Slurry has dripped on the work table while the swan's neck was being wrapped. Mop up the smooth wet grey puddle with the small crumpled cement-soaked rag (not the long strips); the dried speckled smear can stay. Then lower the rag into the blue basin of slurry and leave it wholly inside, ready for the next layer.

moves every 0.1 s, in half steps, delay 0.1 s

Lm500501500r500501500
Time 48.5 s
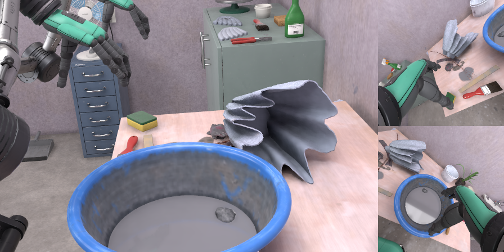C525 R452569452501600500600499504096t515488623i521606624m504606625r487607622l472604602e433560375 L451576562500600500400500496096t515512623i521394624m504394625r487393622l472396602e384596582

L514506503t500494501i500506501m500506500r500506500l500504502e490492505
L536520507t500489501i500511501m500512500r500512500l500509504e477478511
L560534511500498500500t500488501i500512501m500512500r500512500e471462515
L579542516t500487500i500512500m500512500r500512500e483466511
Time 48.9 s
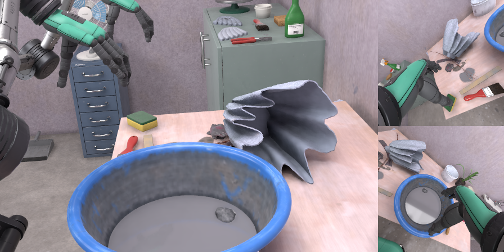C525 R452569452501600500600499504096t515488623i521606624m504606625r487607622l472604602e433560375 L458579564499600500400499496082t515502624i521405626m504404625r488404622l472403606e380592584

L591548520501496498500t500488500i500511500m500512500r500512500l501505503e520492497
R500498500 L597552520t500488500i500511500m500512500r500512500l501510503e551518482
L598558517501498498500t500489500i500511500m500512500r500511500l501513503
L594560517501496498500t500490500i500504500m500501500r500505500
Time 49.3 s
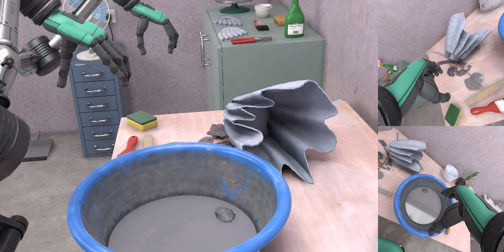C525 R452569452501600500600499504096t515488623i521606624m504606625r487607622l472604602e433560375 L478591568499600499400499494054t515488624i521419626m504419625r488419622l473414609e389593582

L588566515t500501500m500501500l500502500
L584572516501496496500t500499500i500502500m500502500r500502500l500504500e546534468
L580580514t500491499i500508499m500506499
L574588514503498499500t500498500i500503500m500502500l500501500
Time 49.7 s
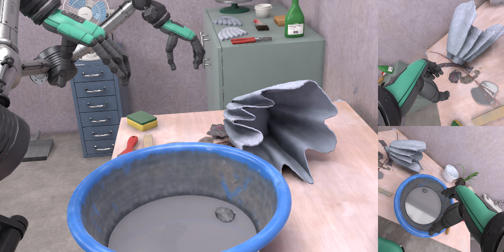C525 R452569452501600500600499504096t515488623i521606624m504606625r487607622l472604602e433560375 L495606572499600499400499491045t515483624i521423625m504422625r488422622l473420609e399600575

L566592511503496499500t500494500i500504500m500502500l500501500
L558594510t500504500i500497500m500500501
L546590508i500498500
L536582507501498498500
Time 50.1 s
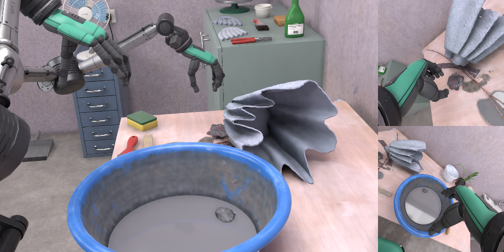C525 R452569452501600500600499504096t515488623i521606624m504606625r487607622l472604602e433560375 L508625575499600500401499489043t515482624i521424625m504423626r488422622l473421609e405605569

L526570503
L518558502501498498500
L510538502
L504516499
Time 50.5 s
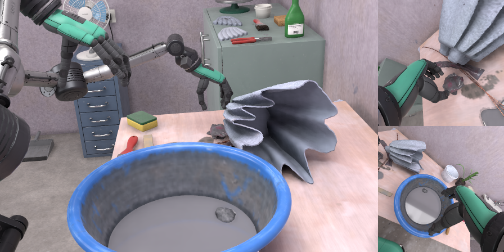C525 R452569452501600500600499504096t515488623i521606624m504606625r487607622l472604602e433560375 L512638576500600500401500488045t515483624i521423625m504423626r488422622l473421609e407608566

hold
hold
hold
L502504501
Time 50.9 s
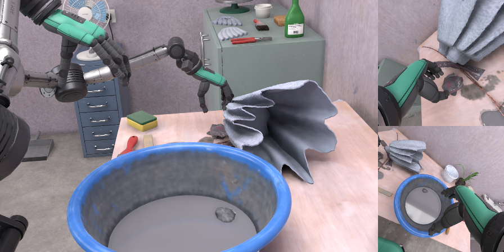C525 R452569452501600500600499504096t515488623i521606624m504606625r487607622l472604602e433560375 L512638576500600500401500488045t515483624i521423625m504423626r488422622l473421609e407609566

L508524503
L514546503
L516562504
L514566503
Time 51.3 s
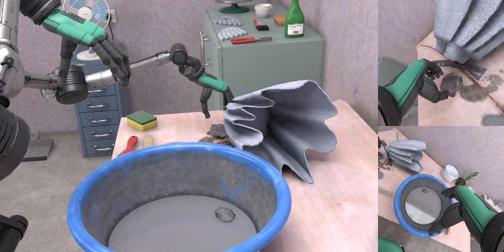C525 R452569452501600500600499504096t515488623i521606624m504606625r487607622l472604602e433560375 L515647576500600500401500488045t515483624i521423625m504423626r488422622l473421609e408610564

L508558503
L504544501
L500528500
L500518500
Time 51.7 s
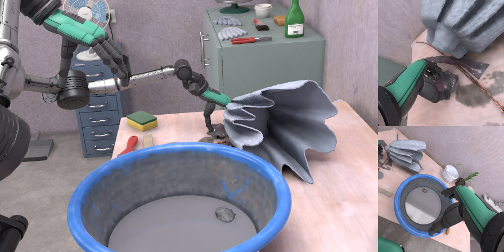C525 R452569452501600500600499504096t515488623i521606624m504606625r487607622l472604602e433560375 L516657577500600500401500488045t515484624i521423625m504423626r488422622l473421609e409613561

L500510500
hold
hold
Lt500497501i500503500m500504500r500503500l500502500
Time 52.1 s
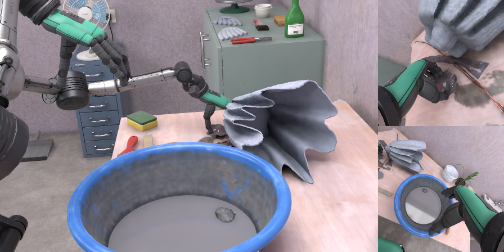C525 R452569452501600500600499504096t515488623i521606624m504606625r487607622l472604602e433560375 L516657577500600500401500488046t515484624i521423625m504423626r488422622l473421609e409613561

L500506500t500495500i500505500m500506499r500505500l500504500
L500504500i500505500r500505500
Lt501495500i500505500m500506500r500505500l500504500
L499502502t501495500i500505500r500505500l500504500
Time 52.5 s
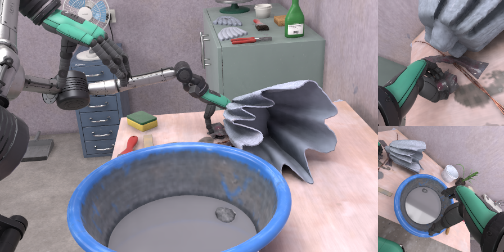C525 R452569452501600500600499504096t515488623i521606624m504606625r487607622l472604602e433560375 L516657577500600500401500488038t514482624i521428625m504430625r488428622l473425609e410613561

Li500505500m500505500r500505500l500504500
Lt501495500i500505500m500506500r500505500l500504500
L500502500t500495500i500505500r500505500l500504500
Lt500495500i500505500m500505500r500505500l500505500
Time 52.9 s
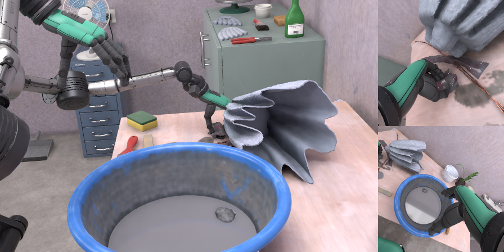C525 R452569452501600500600499504096t515488623i521606624m504606625r487607622l472604602e433560375 L516657577500600500401500488029t515479625i521434626m504436626r488434622l473430609e409613561

Lt500494500i500506500m500506500r500505500l500505500
Lt500493500i500506500m500506500r500505500l500505500
Lt500493500i500506500m500506500r500505500l500505500
Lt500492499i500506499m500507499r500506500l500506500
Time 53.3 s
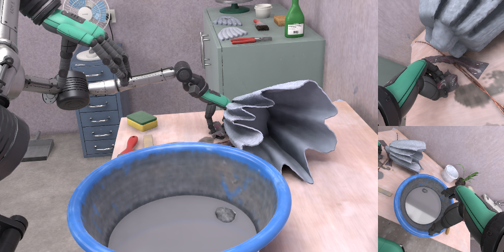C525 R452569452501600500600499504096t515488623i521606624m504606625r487607622l472604602e433560375 L516657577500600500401500488019t514475625i521440626m504442626r488440622l473436609e409613561

Lt501492499i500507499m500507499r500506500l500506500
L500502500t501492499i500506499m500507499r500506500l500506500
Lt501493500i500505500m500506500r500506500l500506500
Lt500493500i500505500m500506500r500506500l500506500
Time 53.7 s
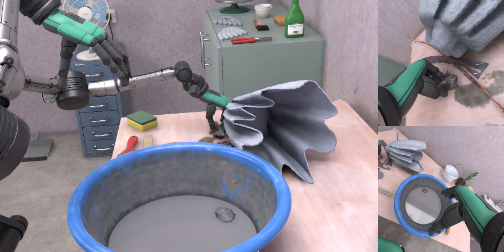C525 R452569452501600500600499504096t515488623i521606624m504606625r487607622l472604602e433560375 L516657577500600500401500488007t515470625i521446626m504448626r487447622l472444610e409613561

Lt500493499i500505499m500505499r500506499l500506500
Lt500497499i500506498l500506500
Lt502483495i499508497m501506497
Lt503471489i498514494m501509495r500501500
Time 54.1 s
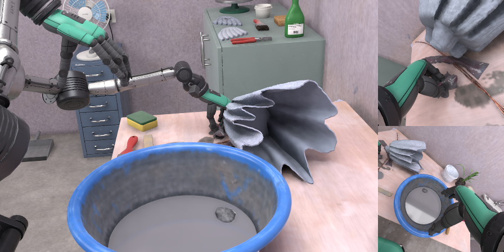C525 R452569452501600500600499504096t515488623i521606624m504606625r487607622l472604602e433560375 L516657577500600500401500488001t515467625i521450625m504451626r487453621l472451610e409613561

Lt505462482i498519491m501511494
hold
hold
Lm499512493
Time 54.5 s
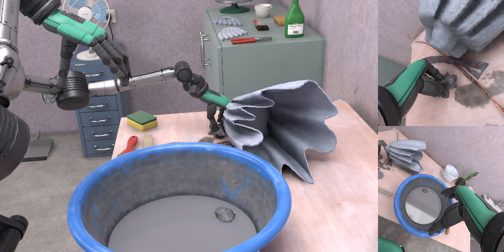C525 R452569452501600500600499504096t515488623i521606624m504606625r487607622l472604602e433560375 L516657577500600500401500488000t515464624i520449626m507451626r487453622l472452610e409613561

Li499520490
L500494500
L499484502i499521490
L496466499
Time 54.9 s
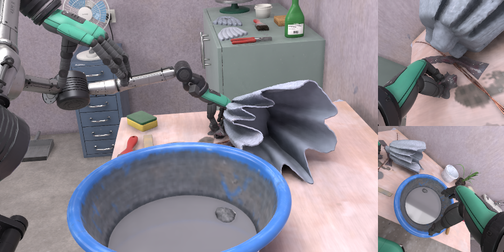C525 R452569452501600500600499504096t515488623i521606624m504606625r487607622l472604602e433560375 L516656577500600500401500488000t515464624i521449626m505451626r487453622l472452610e409613561

L491448495500502500500
L476440483500504500500
L455446466500504500500
L435466451500504500500
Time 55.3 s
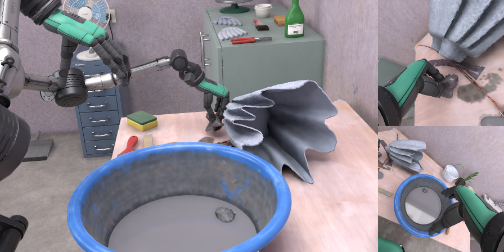C525 R452569452501600500600499504096t515488623i521606624m504606625r487607622l472604602e433560375 L511645573501600500401501490000t515464624i520449626m505451626r487453622l472452610e404612566

L423488442499506502500
L419506441499506502500
L421512442497504501500
L428512446497504501500
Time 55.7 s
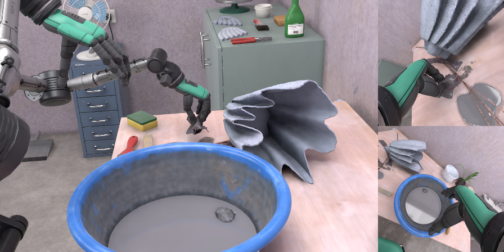C525 R452569452501600500600499504096t515488623i521606624m504606625r487607622l472604602e433560375 L495644561501600501400501493000t515464624i520449626m505451626r487453622l472452610e389614574

L436510453499504502500
L449508460499504504500
L458508468e471486515
L471506479497502501500e481488512
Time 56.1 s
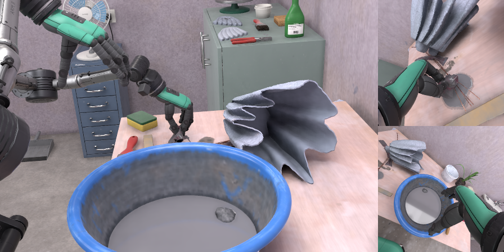C525 R452569452501600500600499504096t515488623i521606624m504606625r487607622l472604602e433560375 L484646552500600501400500495000t515464624i520449626m505451626r487453622l472452610e380613577

L486502491
hold
hold
hold
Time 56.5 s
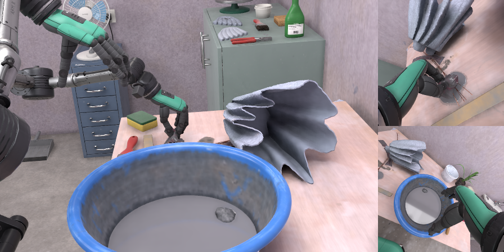C525 R452569452501600500600499504096t515488623i521606624m504606625r487607622l472604602e433560375 L482646551500600500400500496000t515464624i520449626m505451626r487453622l472452610e379612578

hold
hold
hold
L500518500
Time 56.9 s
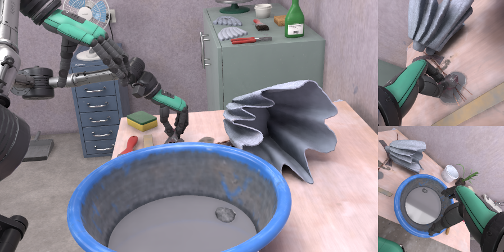C525 R452569452501600500600499504096t515488623i521606624m504606625r487607622l472604602e433560375 L482646551500600500400500496000t515464624i520449626m505451626r487453622l472452610e379612578

L500536500
L498544499
L501540498
L501530498
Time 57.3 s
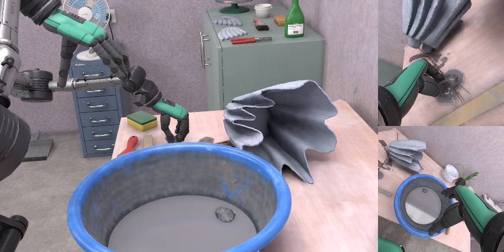C525 R452569452501600500600499504096t515488623i521606624m504606625r487607622l472604602e433560375 L483655551500600500400500496000t515464624i520449626m505451626r487453622l472452610e378615577

L500518500
L499510497
L500506494
L501506492
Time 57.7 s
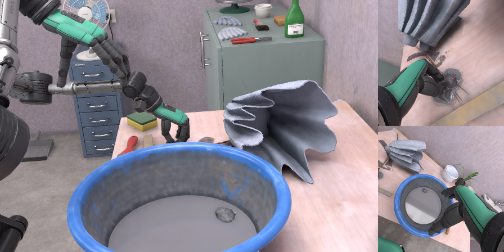C525 R452569452501600500600499504096t515488623i521606624m504606625r487607622l472604602e433560375 L483656550500600500400500496000t515464624i520449626m505451626r487453622l472452610e378616576

L501506492
L502506490
L502506488
L504506489
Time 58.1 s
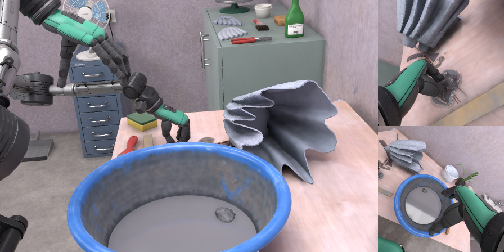C525 R452569452501600500600499504096t515488623i521606624m504606625r487607622l472604602e433560375 L483656549500600500400500496000t515464624i520449626m505451626r487453622l472452610e379616576

L506506489
L510504491
L511506493
L511506500
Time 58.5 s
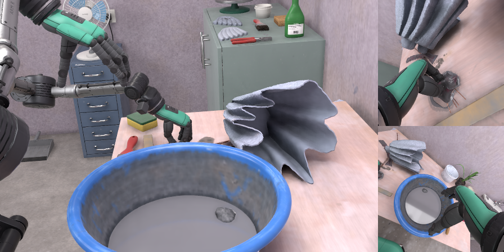C525 R452569452501600500600499504096t515488623i521606624m504606625r487607622l472604602e433560375 L485656547500600500400500496000t515464624i520449626m505451626r487453622l472452610e381618574

L509506505
L509506510
L506506513
L505506517
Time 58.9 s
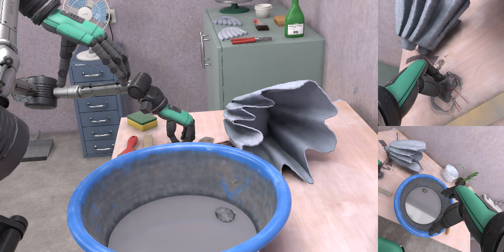C525 R452569452501600500600499504096t515488623i521606624m504606625r487607622l472604602e433560375 L487656548500600500400500496000t515464624i520449626m505451626r487453622l472452610e382618574

L503506520502500501500
L501506520
L498506518
L495506519
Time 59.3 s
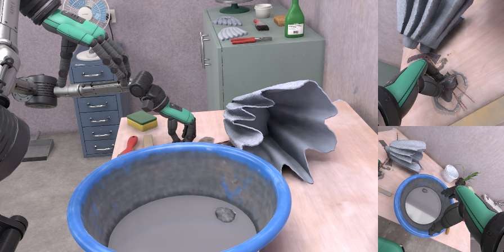C525 R452569452501600500600499504096t515488623i521606624m504606625r487607622l472604602e433560375 L487656552500600500400500496000t515464624i520449626m505451626r487453622l472452610e382617575

L492506521
L492506521
L489504517
L488502517
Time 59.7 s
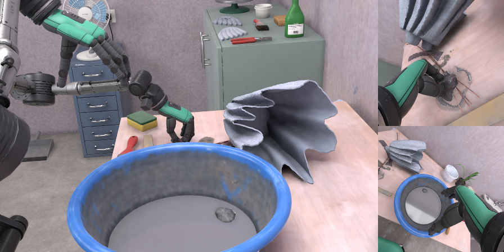C525 R452569452501600500600499504096t515488623i521606624m504606625r487607622l472604602e433560375 L486657556500600500400500496000t515464624i520449626m505451626r487453622l472452610e380615576

L484502515
L481502510
L480502503
L481502495
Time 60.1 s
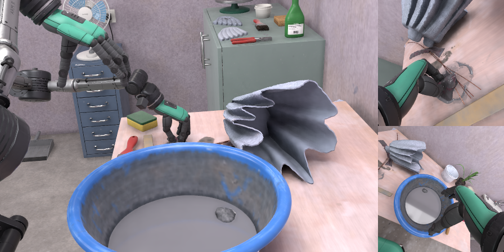C525 R452569452501600500600499504096t515488623i521606624m504606625r487607622l472604602e433560375 L482657557500600501400500496000t515464624i520449626m505451626r487453622l472452610e376613578

L483502489
L487502483
L490502479
L493502478
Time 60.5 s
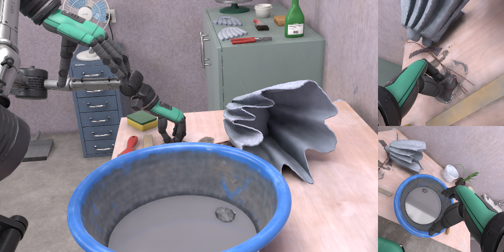C525 R452569452501600500600499504096t515488623i521606624m504606625r487607622l472604602e433560375 L480657555500600501400500496000t515464624i520449626m505451626r487453622l472452610e374612579

L497502480
L499502478
L500502477
L502502477
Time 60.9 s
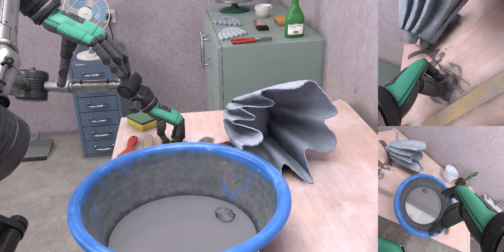C525 R452569452501600500600499504096t515488623i521606624m504606625r487607622l472604602e433560375 L479657550500600501400500496000t515464624i520449626m505451626r487453622l472452610e375614578

L504502476
L506502477
L508502479
L509502480
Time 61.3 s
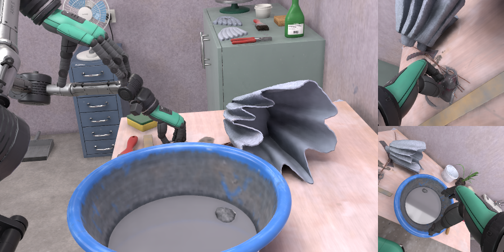C525 R452569452501600500600499504096t515488623i521606624m504606625r487607622l472604602e433560375 L480657546500600501400500496000t515464624i520449626m505451626r487453622l472452610e377616576

L512502479
L515502482
L516502485
L518502492
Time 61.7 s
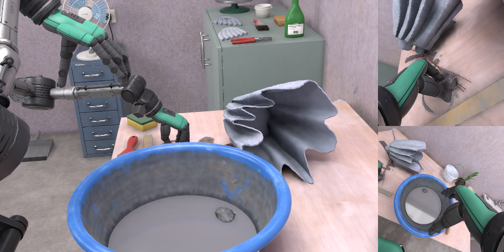C525 R452569452501600500600499504096t515488623i521606624m504606625r487607622l472604602e433560375 L483657543500600501400500496000t515464624i520449626m505451626r487453622l472452610e381619574

L518500496
L518500502
L518502509
L516502514t504471488i499517493m500510495
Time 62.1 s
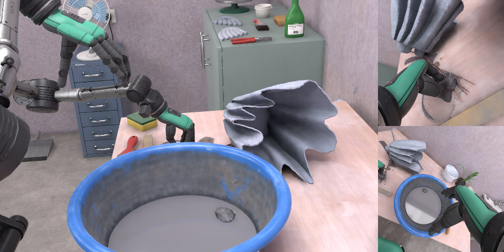C525 R452569452501600500600499504096t515488623i521606624m504606625r487607622l472604602e433560375 L487657543499600501400499496000t515464624i520449626m505451626r487453622l472452610e384620572

L513502517t504470487
L508502520t504467485i498519491m500511494
L504502523t504463482i497521490m499512493
L502502524
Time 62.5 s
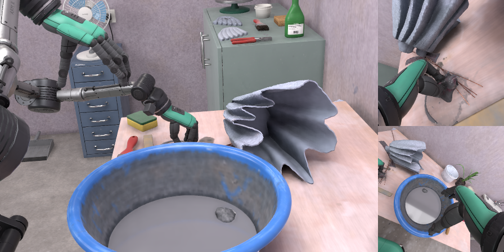C525 R452569452501600500600499504096t515488623i521606624m504606625r487607622l472604602e433560375 L489657547500600500400500496000t516464625i522450626m507451627r487453622l472452610e385620572

L501502522
L499502521
L498502523
L496502524
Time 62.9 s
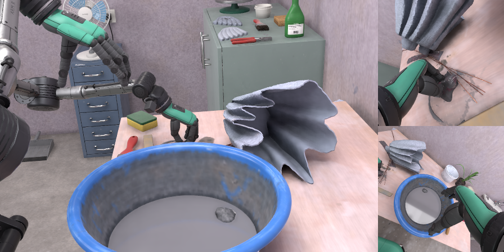C525 R452569452501600500600499504096t515488623i521606624m504606625r487607622l472604602e433560375 L489657551500600500400500496000t516464624i522449626m503452626r487453622l472452610e384618573

L494502523
L492502521
L491502520
L491502520
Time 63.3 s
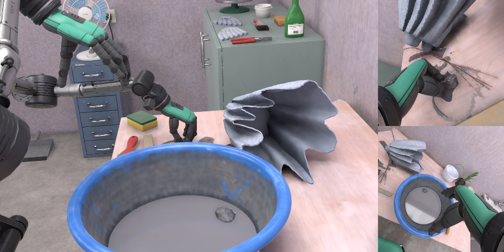C525 R452569452501600500600499504096t515488623i521606624m504606625r487607622l472604602e433560375 L488657555500600500400500496000t516463624i522449626m503452626r487453622l472452610e382617575

L489502519
L485502518
L484502515
L483502511
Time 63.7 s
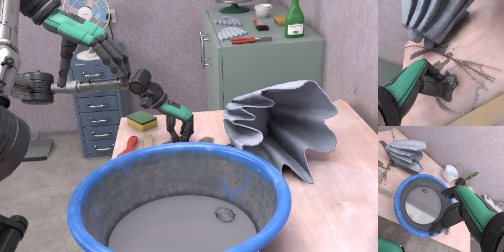C525 R452569452501600500600499504096t515488623i521606624m504606625r487607622l472604602e433560375 L485657559500600500400500496000t516463624i522449626m503452626r487453622l472452610e378615577

L485502507
L488502504
L489500500
L494488500
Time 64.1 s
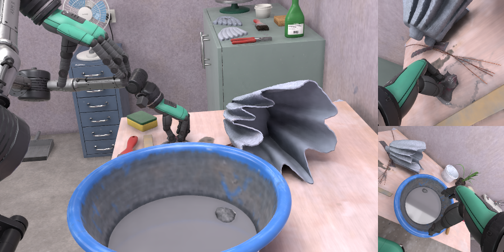C525 R452569452501600500600499504096t515488623i521606624m504606625r487607622l472604602e433560375 L483657559500600501400500496000t516463624i522449626m503452626r487453622l472452610e376613578

L497472501
L500448506
L503432514e506470513
L507430528
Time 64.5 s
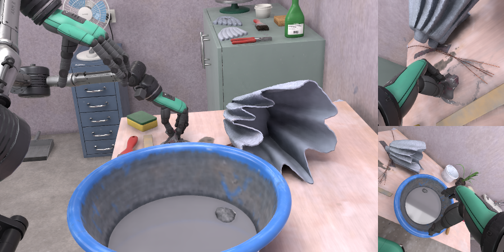C525 R452569452501600500600499504096t515488623i521606624m504606625r487607622l472604602e433560375 L482647561500600501400500496000t516463624i522449626m503452626r487453622l472452610e376609580

L509438539
L510450542
L508466537
L504482523
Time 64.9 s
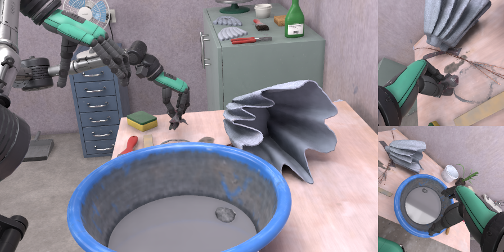C525 R452569452501600500600499504096t515488623i521606624m504606625r487607622l472604602e433560375 L484637569500600500400500496000t516463624i522449626m503452626r487453622l472452610e378605582

hold
L500498500
hold
hold
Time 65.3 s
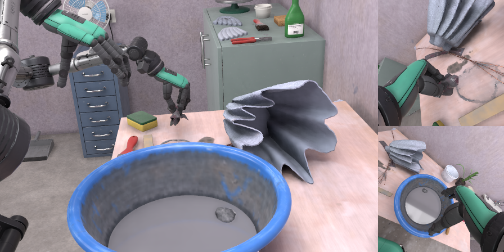C525 R452569452501600500600499504096t515488623i521606624m504606625r487607622l472604602e433560375 L484636570500600500400500496000t516463624i522449626m503452626r487453622l472452610e378605582

hold
hold
hold
hold
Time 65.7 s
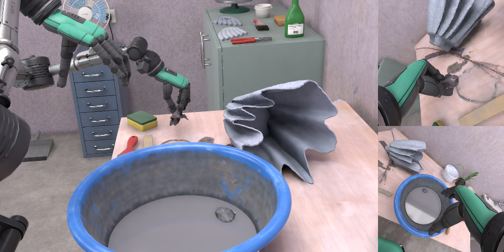C525 R452569452501600500600499504096t515488623i521606624m504606625r487607622l472604602e433560375 L484636570500600501400500496000t516463624i522449626m503452626r487453622l472452610e378605582

hold
L486514493
L470532483
L455552473
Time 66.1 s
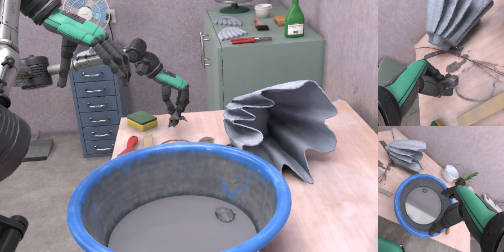C525 R452569452501600500600499504096t515488623i521606624m504606625r487607622l472604602e433560375 L482639568500600501400500496000t516463624i522449626m503452626r487453622l472452610e375604583

L448562468
L461566473
L481560482
L495548492
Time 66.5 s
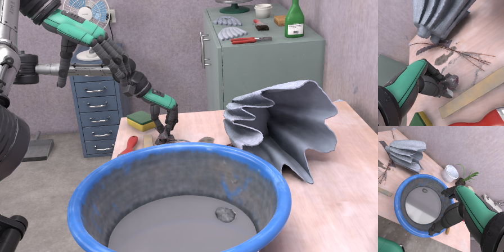C525 R452569452501600500600499504096t515488623i521606624m504606625r487607622l472604602e433560375 L474653563500600501400500496000t516463624i522449626m503452626r487453622l472452610e368603584

L501532496
L504516499
L504506501
L504502501
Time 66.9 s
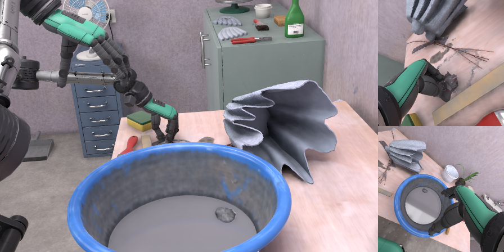C525 R452569452501600500600499504096t515488623i521606624m504606625r487607622l472604602e433560375 L475657562500600501400500496000t516463624i522449626m503452626r487453622l472452610e368605583

hold
L504504499
L504500499
L504488501
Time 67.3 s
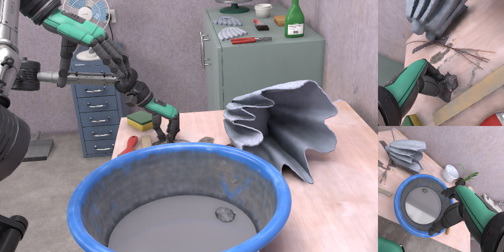C525 R452569452501600500600499504096t515488623i521606624m504606625r487607622l472604602e433560375 L475657562500600501400500496000t516463624i522449626m503452626r487453622l472452610e369606582

L506476506
L515472518
L524482528
L525504524
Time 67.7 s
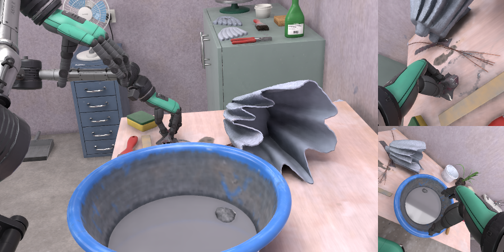C525 R452569452501600500600499504096t515488623i521606624m504606625r487607622l472604602e433560375 L478652566500600501400500496000t516463624i522449626m503452626r487453622l472452610e371606582

L522522515
L515526505
L510516502
L506508500
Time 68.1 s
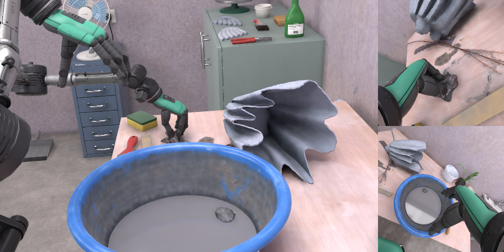C525 R452569452501600500600499504096t515488623i521606624m504606625r487607622l472604602e433560375 L482657568500600500400500496000t516463624i522449626m503452626r487453622l472452610e374610580

L504504499
L504504499
L506504500
hold
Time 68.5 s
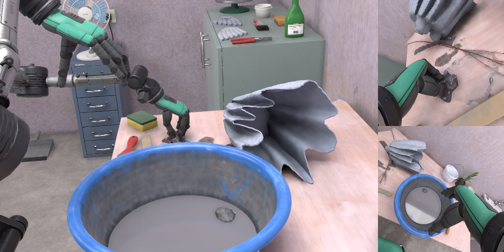C525 R452569452501600500600499504096t515488623i521606624m504606625r487607622l472604602e433560375 L483657568500600501400500496000t516463624i522449626m503452626r487453622l472452610e375611580

L504500499
L504486499
L508474496
L524472485
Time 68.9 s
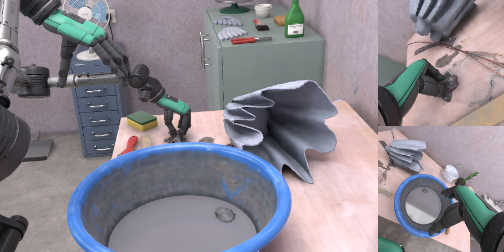C525 R452569452501600500600499504096t515488623i521606624m504606625r487607622l472604602e433560375 L484654568500600501400500496000t516463624i522449626m503452626r487453622l472452610e377611579

L541482475
L542502477
L533522486
L521526495
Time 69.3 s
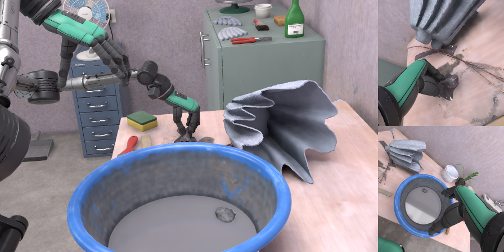C525 R452569452501600500600499504096t515488623i521606624m504606625r487607622l472604602e433560375 L492654564499600500400499496000t516463624i522449626m503452626r487453622l472452610e385616575

L511518498
L507510498
L504504499
L504502501
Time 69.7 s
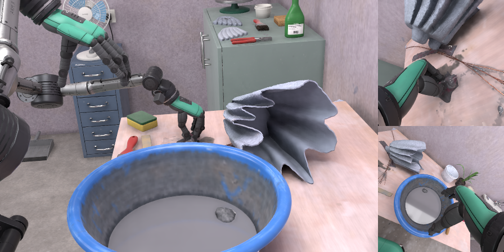C525 R452569452501600500600499504096t515488623i521606624m504606625r487607622l472604602e433560375 L494657564500600500400500496000t516463624i522449626m503452626r487453622l472452610e387617573

L504502501
L504502499
L504500499
L504486501
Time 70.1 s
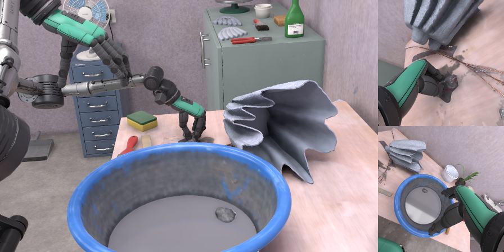C525 R452569452501600500600499504096t515488623i521606624m504606625r487607622l472604602e433560375 L495657564500600500400500496000t516463624i522449626m503452626r487453622l472452610e388617573

L501470503
L496448505
L491434507
L486430514
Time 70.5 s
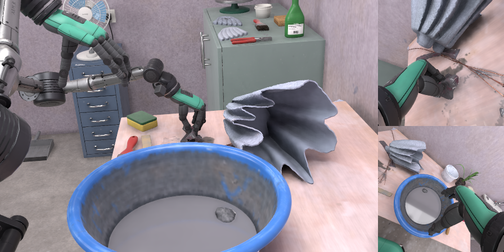C525 R452569452501600500600499504096t515488623i521606624m504606625r487607622l472604602e433560375 L495647565500600500400500496000t516463624i522449626m503452626r487453622l472452610e388614574

L481438518
L479452522
L481466518
L488482510
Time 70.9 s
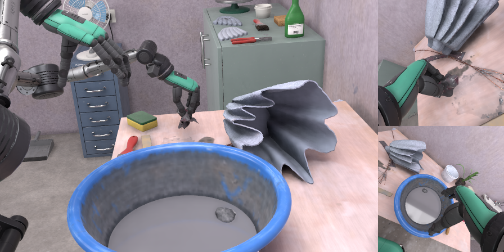C525 R452569452501600500600499504096t515488623i521606624m504606625r487607622l472604602e433560375 L490637568500600500400500496000t516463624i522449626m503452626r487453622l472452610e385609578

L496492505
hold
hold
hold
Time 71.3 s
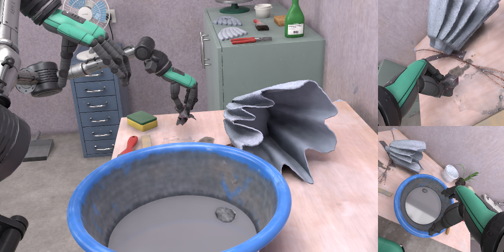C525 R452569452501600500600499504096t515488623i521606624m504606625r487607622l472604602e433560375 L490636569500600500400500496000t516463624i522449626m503452626r487453622l472452610e385609578

hold
hold
hold
hold
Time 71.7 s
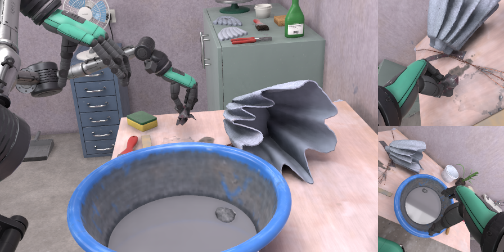C525 R452569452501600500600499504096t515488623i521606624m504606625r487607622l472604602e433560375 L490636569500600500400500496000t516463624i522449626m503452626r487453622l472452610e385609578

hold
hold
hold
hold
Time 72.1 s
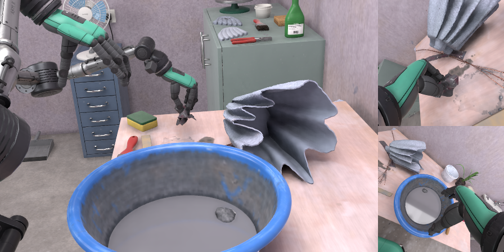C525 R452569452501600500600499504096t515488623i521606624m504606625r487607622l472604602e433560375 L490636569500600500400500496000t516463624i522449626m503452626r487453622l472452610e385609578

hold
hold
hold
hold
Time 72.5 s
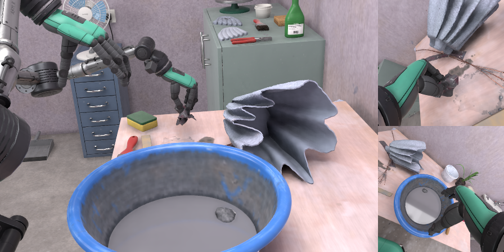C525 R452569452501600500600499504096t515488623i521606624m504606625r487607622l472604602e433560375 L490636569500600500400500496000t516463624i522449626m503452626r487453622l472452610e385609578

hold
hold
hold
hold
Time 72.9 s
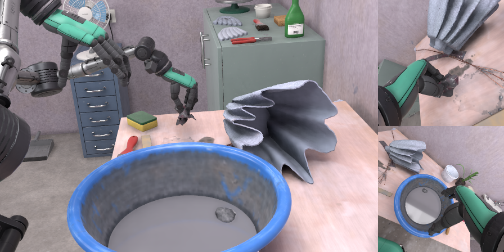C525 R452569452501600500600499504096t515488623i521606624m504606625r487607622l472604602e433560375 L490636569500600500400500496000t516463624i522449626m503452626r487453622l472452610e385609578

hold
hold
hold
hold
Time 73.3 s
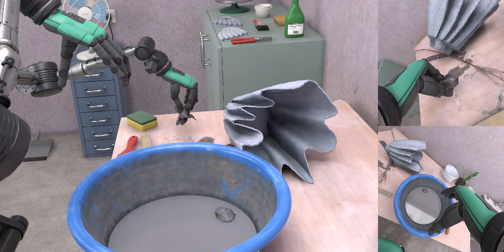C525 R452569452501600500600499504096t515488623i521606624m504606625r487607622l472604602e433560375 L490636569500600500400500496000t516463624i522449626m503452626r487453622l472452610e385609578

hold
hold
hold
hold
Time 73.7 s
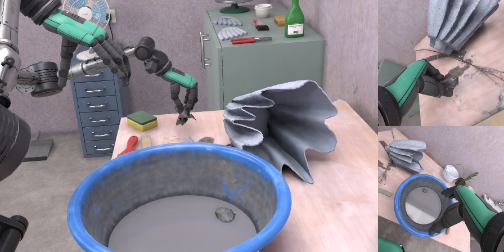C525 R452569452501600500600499504096t515488623i521606624m504606625r487607622l472604602e433560375 L490636569500600500400500496000t516463624i522449626m503452626r487453622l472452610e385609578

hold
hold
L485508488
L469520474
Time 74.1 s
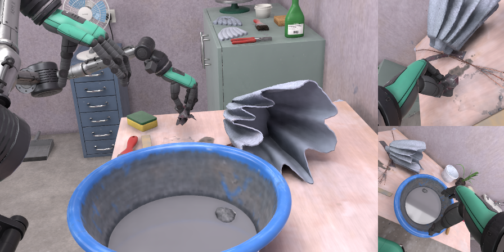C525 R452569452501600500600499504096t515488623i521606624m504606625r487607622l472604602e433560375 L489637568500600500400500496000t516463624i522449626m503452626r487453622l472452610e384609579

L453532459
L443540452
L442546449e450482516
L448548451e457484512
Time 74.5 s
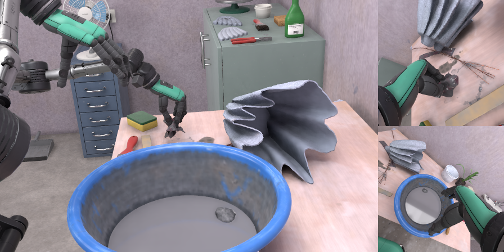C525 R452569452501600500600499504096t515488623i521606624m504606625r487607622l472604602e433560375 L478645558500600501400500496000t516463624i522449626m503452626r487453622l472452610e373607582

L464550464
L482552479
L497542490
L503528497
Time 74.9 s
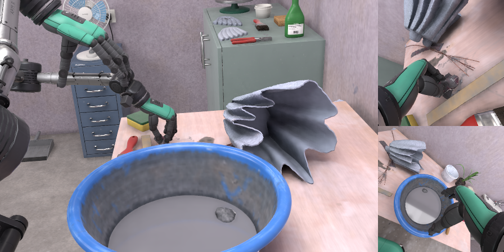C525 R452569452501600500600499504096t515488623i521606624m504606625r487607622l472604602e433560375 L474655553500600501400500496000t516463624i522449626m503452626r487453622l472452610e370608581

L504514499
hold
L504502501
L506502500
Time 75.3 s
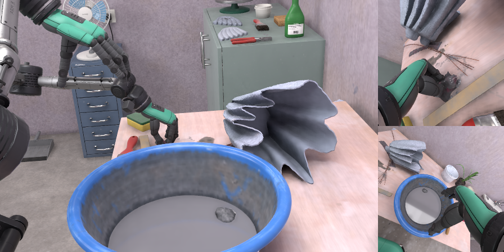C525 R452569452501600500600499504096t515488623i521606624m504606625r487607622l472604602e433560375 L475657553500600501400500496000t516463624i522449626m503452626r487453622l472452610e370610581

hold
L504500499
L503486499
L500472494
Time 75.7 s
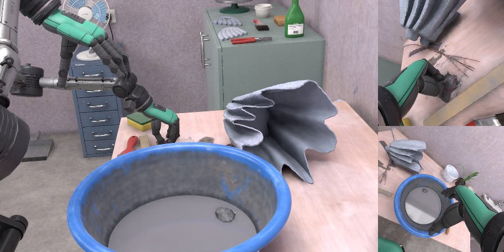C525 R452569452501600500600499504096t515488623i521606624m504606625r487607622l472604602e433560375 L475656553500600501400500496000t516463624i522449626m503452626r487453622l472452610e371610580

L495470473
L494480453
L497502454
L501522468
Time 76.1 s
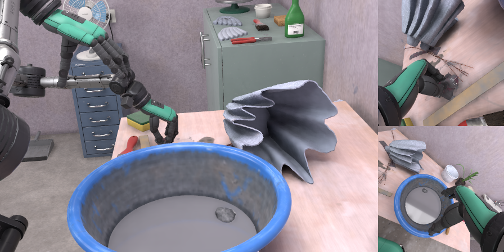C525 R452569452501600500600499504096t515488623i521606624m504606625r487607622l472604602e433560375 L475652545500600501400500496000t516463624i522449626m503452626r487453622l472452610e373612579

L503528486
L502522494
L503510499
L503504499
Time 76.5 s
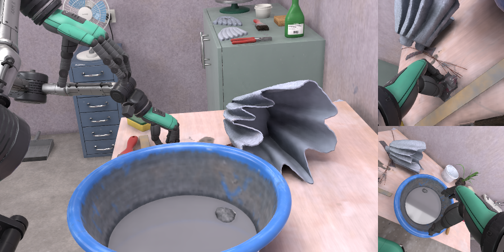C525 R452569452501600500600499504096t515488623i521606624m504606625r487607622l472604602e433560375 L476657544500600501400500496000t516463624i522449626m503452626r487453622l472452610e374615578

L504502499
L504502499
L506502500498500499500
L506500502
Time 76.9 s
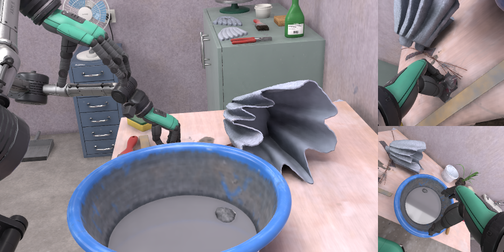C525 R452569452501600500600499504096t515488623i521606624m504606625r487607622l472604602e433560375 L476657543500600500400500496000t516463624i522449626m503453626r487453622l472452610e375616577

L504486501
L503472497500502500500
L509458488500510500500
L517454476500520500500
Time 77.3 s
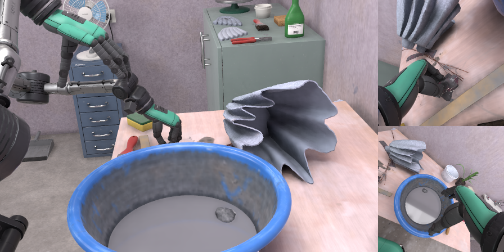C525 R452569452501600500600499504096t515488623i521606624m504606625r487607622l472604602e433560375 L478652542500600500400500499000t516463624i522449626m503452626r487453622l472452610e377615577

L530466458500526500500
L539482444500530500500
L545494435500532500500
L544502437501532498500
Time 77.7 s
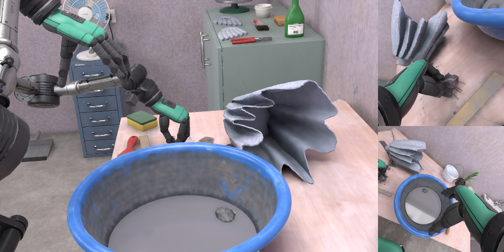C525 R452569452501600500600499504096t515488623i521606624m504606625r487607622l472604602e433560375 L485647532499600500402499520000t516463624i522449626m503453626r487453622l472452610e388618572

L536516449501526498500
L526528463500518500500
L516534480
L505534491
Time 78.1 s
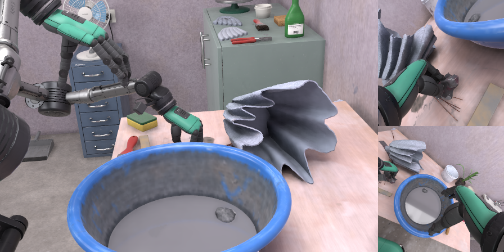C525 R452569452501600500600499504096t515488623i521606624m504606625r487607622l472604602e433560375 L492653524499600501406499534000t516463624i522449626m503453626r487453622l472452610e395622566

L499528496
L500518500
L499510502
L499504504
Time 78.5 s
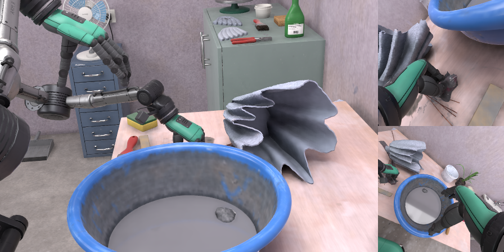C525 R452569452501600500600499504096t515488623i521606624m504606625r487607622l472604602e433560375 L492657523500600500406500533000t516463624i522449626m503453626r487453622l472452610e394623565

L498502506
L499502508
L498502512
L499502515
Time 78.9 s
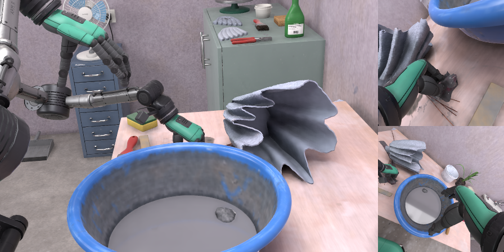C525 R452569452501600500600499504096t515488623i521606624m504606625r487607622l472604602e433560375 L492657525500600500406500533000t516463624i522449626m503453626r487453622l472452610e393623566

L499502515
L497502514
L496502516
L498502516
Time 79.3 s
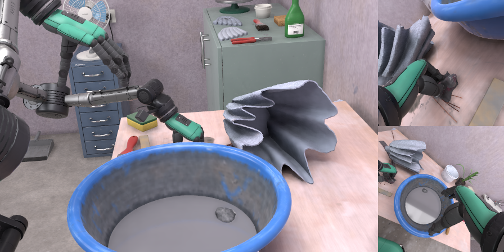C525 R452569452501600500600499504096t515488623i521606624m504606625r487607622l472604602e433560375 L491657527500600500406500533000t516463624i522449626m503453626r487453622l472452610e392622567

L498502516
L498502516
L496502516
L496502516
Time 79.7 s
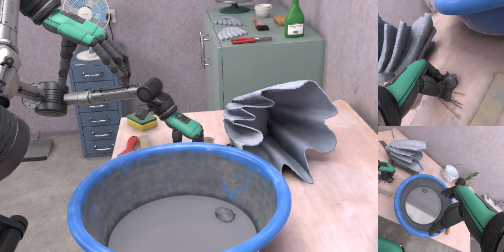C525 R452569452501600500600499504096t515488623i521606624m504606625r487607622l472604602e433560375 L491657531500600500406500533000t516463624i522449626m503453626r487453622l472452610e391621568

L498502516
L498502516
L498502516
L498502516
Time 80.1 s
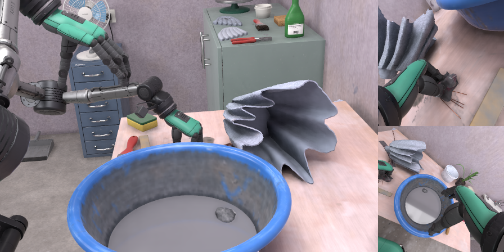C525 R452569452501600500600499504096t515488623i521606624m504606625r487607622l472604602e433560375 L491657534500600500406500533000t516463624i522449626m503453626r487453622l472452610e390620569

L498502516
L496502516
L496504516
L498504516
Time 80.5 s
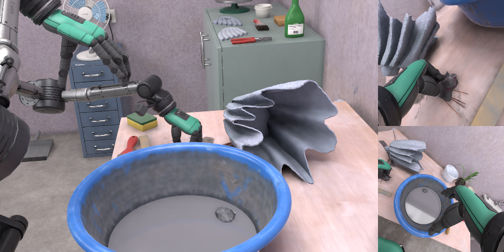C525 R452569452501600500600499504096t515488623i521606624m504606625r487607622l472604602e433560375 L490657536500600500406500533000t516463624i522449626m503453626r487453622l472452610e389620570

L499502515
L498502512
L498504510
L499502508
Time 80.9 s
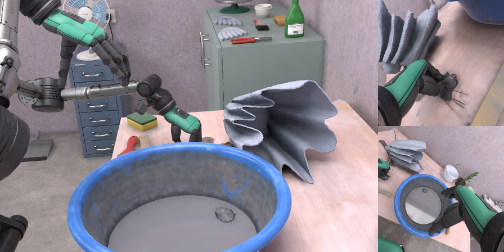C525 R452569452501600500600499504096t515488623i521606624m504606625r487607622l472604602e433560375 L490657539500600500406500533000t516463624i522449626m503453626r487453622l472452610e388619571

L500490506
L501478503
L502456501
L502440501
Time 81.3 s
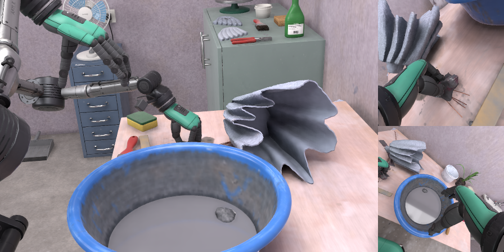C525 R452569452501600500600499504096t515488623i521606624m504606625r487607622l472604602e433560375 L490652539500600500406500533000t516463624i522449626m503453626r487453622l472452610e389618572

L503430499
L503428499
L504438499
L504452501
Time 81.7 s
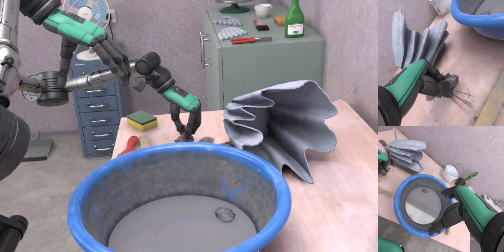C525 R452569452501600500600499504096t515488623i521606624m504606625r487607622l472604602e433560375 L491638539500600500406500533000t516463624i522449626m503453626r487453622l472452610e392614572

L502472501
hold
hold
hold
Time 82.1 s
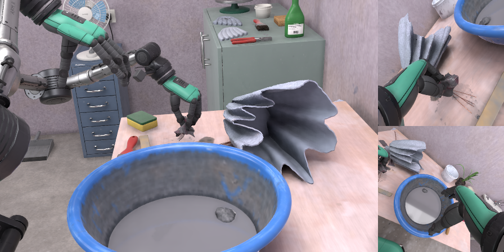C525 R452569452501600500600499504096t515488623i521606624m504606625r487607622l472604602e433560375 L491635539500600500406500533000t516463624i522449626m503453626r487453622l472452610e393613572

hold
hold
L498518506
L499540515
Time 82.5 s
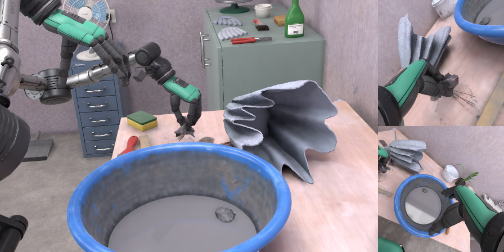C525 R452569452501600500600499504096t515488623i521606624m504606625r487607622l472604602e433560375 L491636540500600500406500534000t516463624i522449626m503453626r487453622l472452610e393613573

L498562523
L499574525
L499572519
L501560509
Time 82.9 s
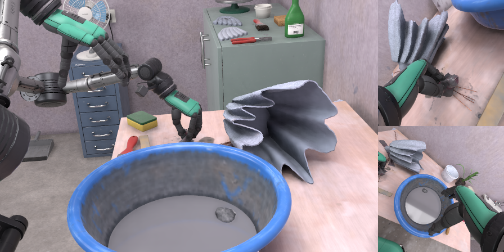C525 R452569452501600500600499504096t515488623i521606624m504606625r487607622l472604602e433560375 L491650544500600500406500534000t516463624i522449626m503453626r487453622l472452610e389617572

L501542503
L503528499
L503514499
hold
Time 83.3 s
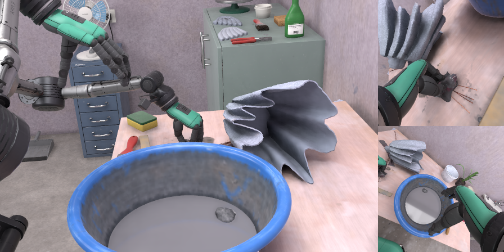C525 R452568452501600500600499504096t515488623i521606624m504606625r487607622l472604602e433560375 L492656545500600500406500533000t516463624i522449626m503453626r487453622l472452610e388618571

L503508499
hold
hold
hold
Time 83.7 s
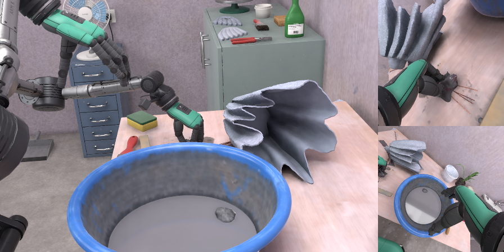C525 R452569452501600500600499504096t515488623i521606624m504606625r487607622l472604602e433560375 L492656545500600500406500533000t516463624i522449626m503453626r487453622l472452610e389618571

hold
hold
hold
L501492498
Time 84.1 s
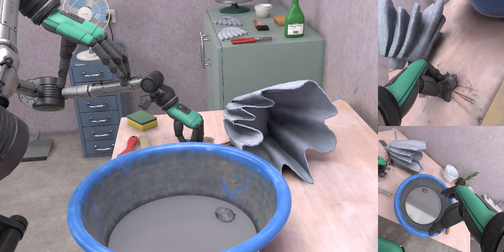C525 R452569452501600500600499504096t515488623i521606624m504606625r487607622l472604602e433560375 L492656545500600500406500533000t516463624i522449626m503453626r487453622l472452610e389618571

L499472496
L500446489
L501426481501502498500
L500412466500508500500
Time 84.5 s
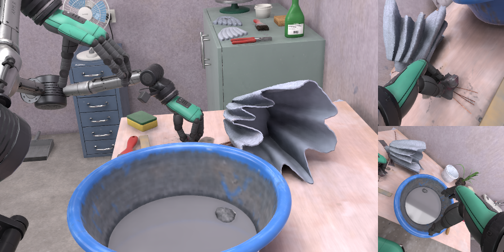C525 R452569452501600500600499504096t515488623i521606624m504606625r487607622l472604602e433560375 L492647542500600500406500534000t516463624i522449626m503453626r487453622l472452610e390616572

L497406454500516500500
L499406444500520500500
L499412438500520500500
L498418429499520502500
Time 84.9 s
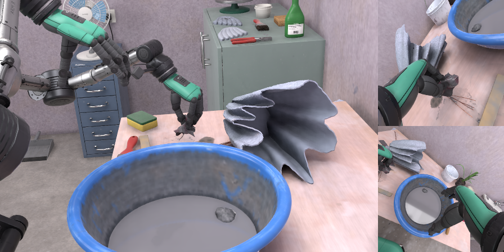C525 R452569452501600500600499504096t515488623i521606624m504606625r487607622l472604602e433560375 L492627531501600500411500546000t516463624i522449626m503453626r487453622l472452610e399612569

L496426422499520502500
L496438411500520500500
L497454403500520500500
L497470397500522500500e549490458
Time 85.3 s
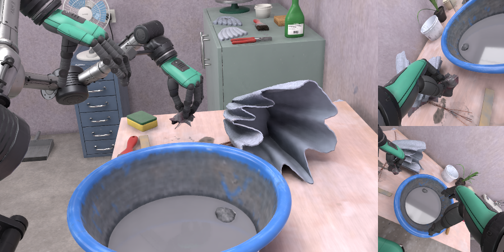C525 R452569452501600500600499504096t515488623i521606624m504606625r487607622l472604602e433560375 L491614513500600501419500558000t516463624i522449626m503453626r487453622l472452610e411610562

L496484394497522501500
L497494392497520501500
L495498392500520500500
L495504392501520498500
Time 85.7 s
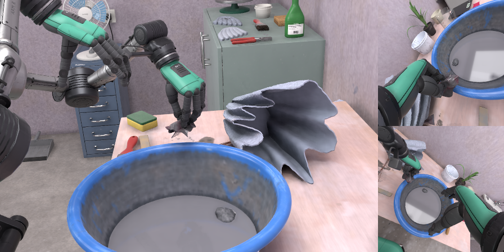C525 R452569452501600500600499504096t515488623i521606624m504606625r487607622l472604602e433560375 L491612490499600500429499570000t516463624i522449626m503453626r487453622l472452610e420609551

L495514396498518499500
L496536405498512499500
L496558418
L497580439
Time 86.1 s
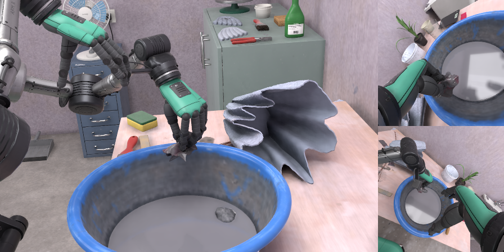C525 R452569452501600500600499504096t515488623i521606624m504606625r487607622l472604602e433560375 L491620469499600500436499576000t516463624i522449626m503453626r487453622l472452610e425611540

L498594459
L499594474
L498584482
L498570489
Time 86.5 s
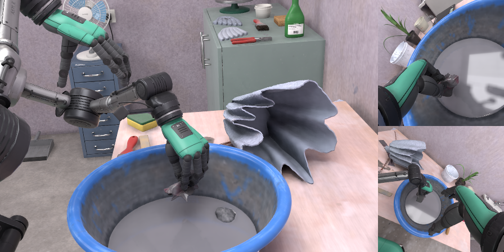C525 R452569452501600500600499504096t515488623i521606624m504606625r487607622l472604602e433560375 L491639463499600500435500576000t516463624i522449626m503453626r487453622l472452610e421620537

L497558490
L498540493
L499528496
L501514498500502500500
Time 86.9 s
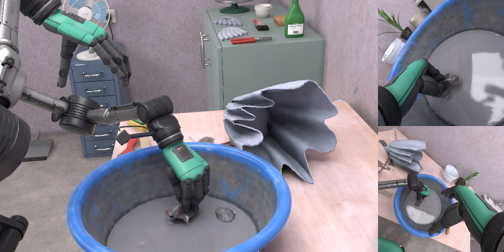C525 R452569452501600500600499504096t515488623i521606624m504606625r487607622l472604602e433560375 L491649461500600500435500576000t516463624i522449626m503453626r487453622l472452610e419623537

hold
hold
hold
hold
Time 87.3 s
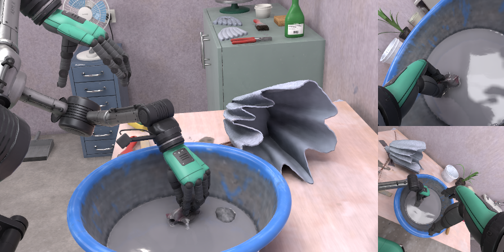C525 R452569452501600500600499504096t515488623i521606624m504606625r487607622l472604602e433560375 L491650461499600500436500577000t516463624i522449626m503453626r487453622l472452610e419623536

hold
hold
hold
Lt504465483m502510494l500499500
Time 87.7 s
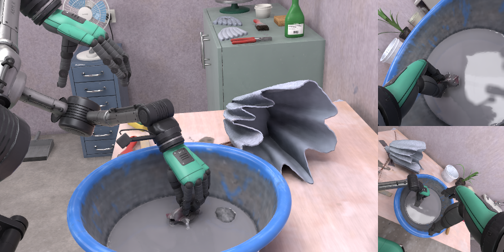C525 R452569452501600500600499504096t515488623i521606624m504606625r487607622l472604602e433560375 L491650461499600500436500577000t516463624i522449626m503453626r487453622l472452610e419623537

Lt502478491i498510496m501500498r499492501l498492501
Lt500504499i499489500m500483500r499481502l498480502
Lt499523501i500474500m501471500r499474501l500473500
Lt499527500i499474498m501474500r500476499l502477499
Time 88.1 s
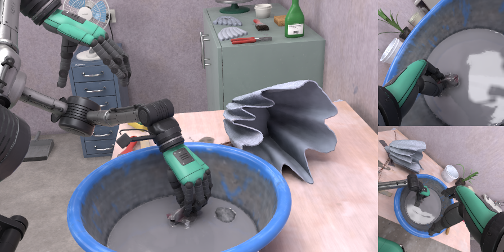C525 R452569452501600500600499504096t515488623i521606624m504606625r487607622l472604602e433560375 L491650461499600500436500577013t516467624i521439626m503438626r486436623l470433611e419623537

Lm501486499r501486498
L498500499t500507499i500493499m500493499r501492499l501493499
Li500499500m500497500
hold
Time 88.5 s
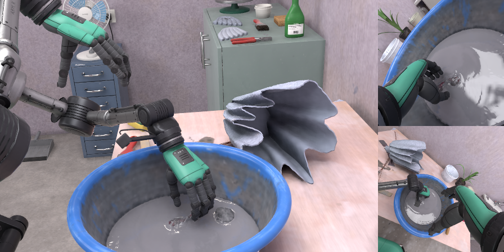C525 R452569452501600500600499504096t515488623i521606624m504606625r487607622l472604602e433560375 L490650461499600500436500577051t515487624i521420625m504421625r487421622l472419610e419623537

hold
L500498500
L501486503
L501472504
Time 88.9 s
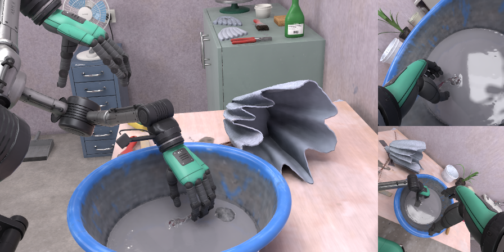C525 R452569452501600500600499504096t515488623i521606624m504606625r487607622l472604602e433560375 L491649461499600500436500577050t515486624i521421625m504421625r487420622l472419610e419623537

L499454508
L500440511
L501422515
L501412520e519460511
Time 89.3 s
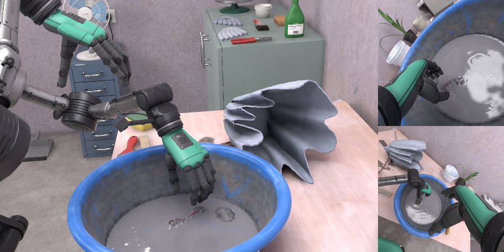C525 R452569452501600500600499504096t515488623i521606624m504606625r487607622l472604602e433560375 L491636463500600500436500577050t515486624i521421625m504421625r487420622l472419610e421619538

L500410530
L500414540
L502426554
L504434565
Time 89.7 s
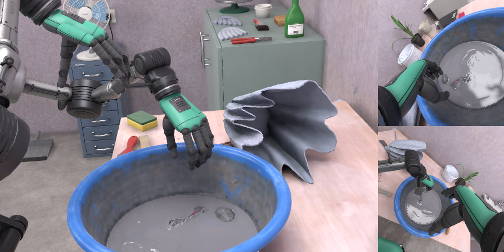C525 R452569452501600500600499504096t515488623i521606624m504606625r487607622l472604602e433560375 L491619472500600500436500577050t515486624i521421625m504421625r487420622l472419610e424611542

L503448569
L502462565
L501474556
L501482545502498501500
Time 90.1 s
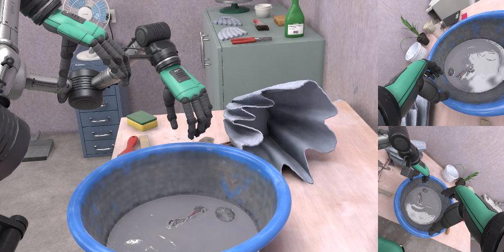C525 R452569452501600500600499504096t515488623i521606624m504606625r487607622l472604602e433560375 L491610485500600500436500577050t515486624i521421625m504421625r487420622l472419610e423607548

L501490526
hold
hold
hold
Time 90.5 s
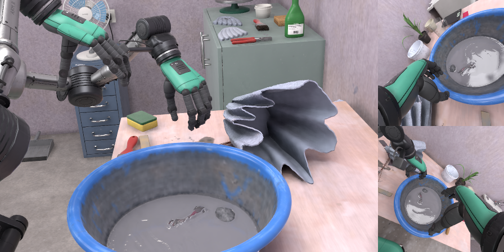C525 R452569452501600500600499504096t515488623i521606624m504606625r487607622l472604602e433560375 L491609489500600500435500576050t515486624i521421625m504421625r487420622l472419610e422607550

hold
hold
hold
hold
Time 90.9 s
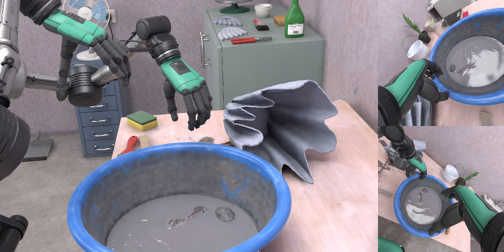C525 R452569452501600500600499504096t515488623i521606624m504606625r487607622l472604602e433560375 L491609489500600500435499576050t515486624i521421625m504421625r487420622l472419610e422607550

hold
hold
hold
hold
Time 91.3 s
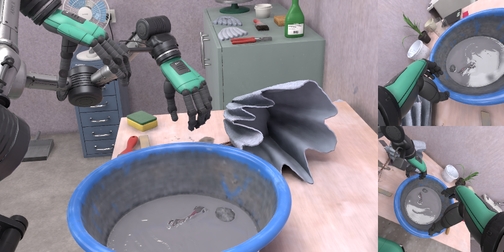C525 R452569452501600500600499504096t515488623i521606624m504606625r487607622l472604602e433560375 L491609489500600500435499576050t515486624i521421625m504421625r487420622l472419610e422607550

hold
hold
hold
hold
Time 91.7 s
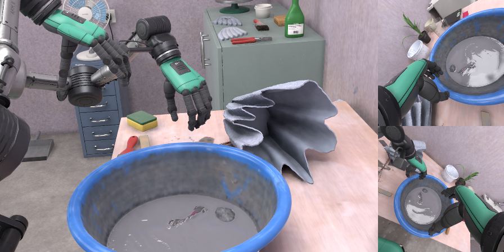C525 R452569452501600500600499504096t515488623i521606624m504606625r487607622l472604602e433560375 L491609489500600500435499576050t515486624i521421625m504421625r487420622l472419610e422607550

hold
hold
hold
hold
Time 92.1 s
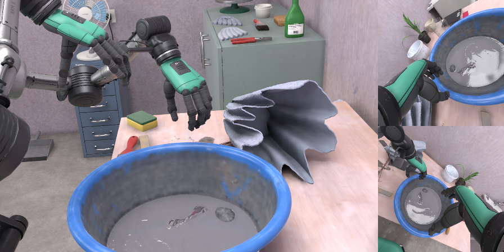C525 R452569452501600500600499504096t515488623i521606624m504606625r487607622l472604602e433560375 L491609489500600500435499576050t515486624i521421625m504421625r487420622l472419610e422607550

done
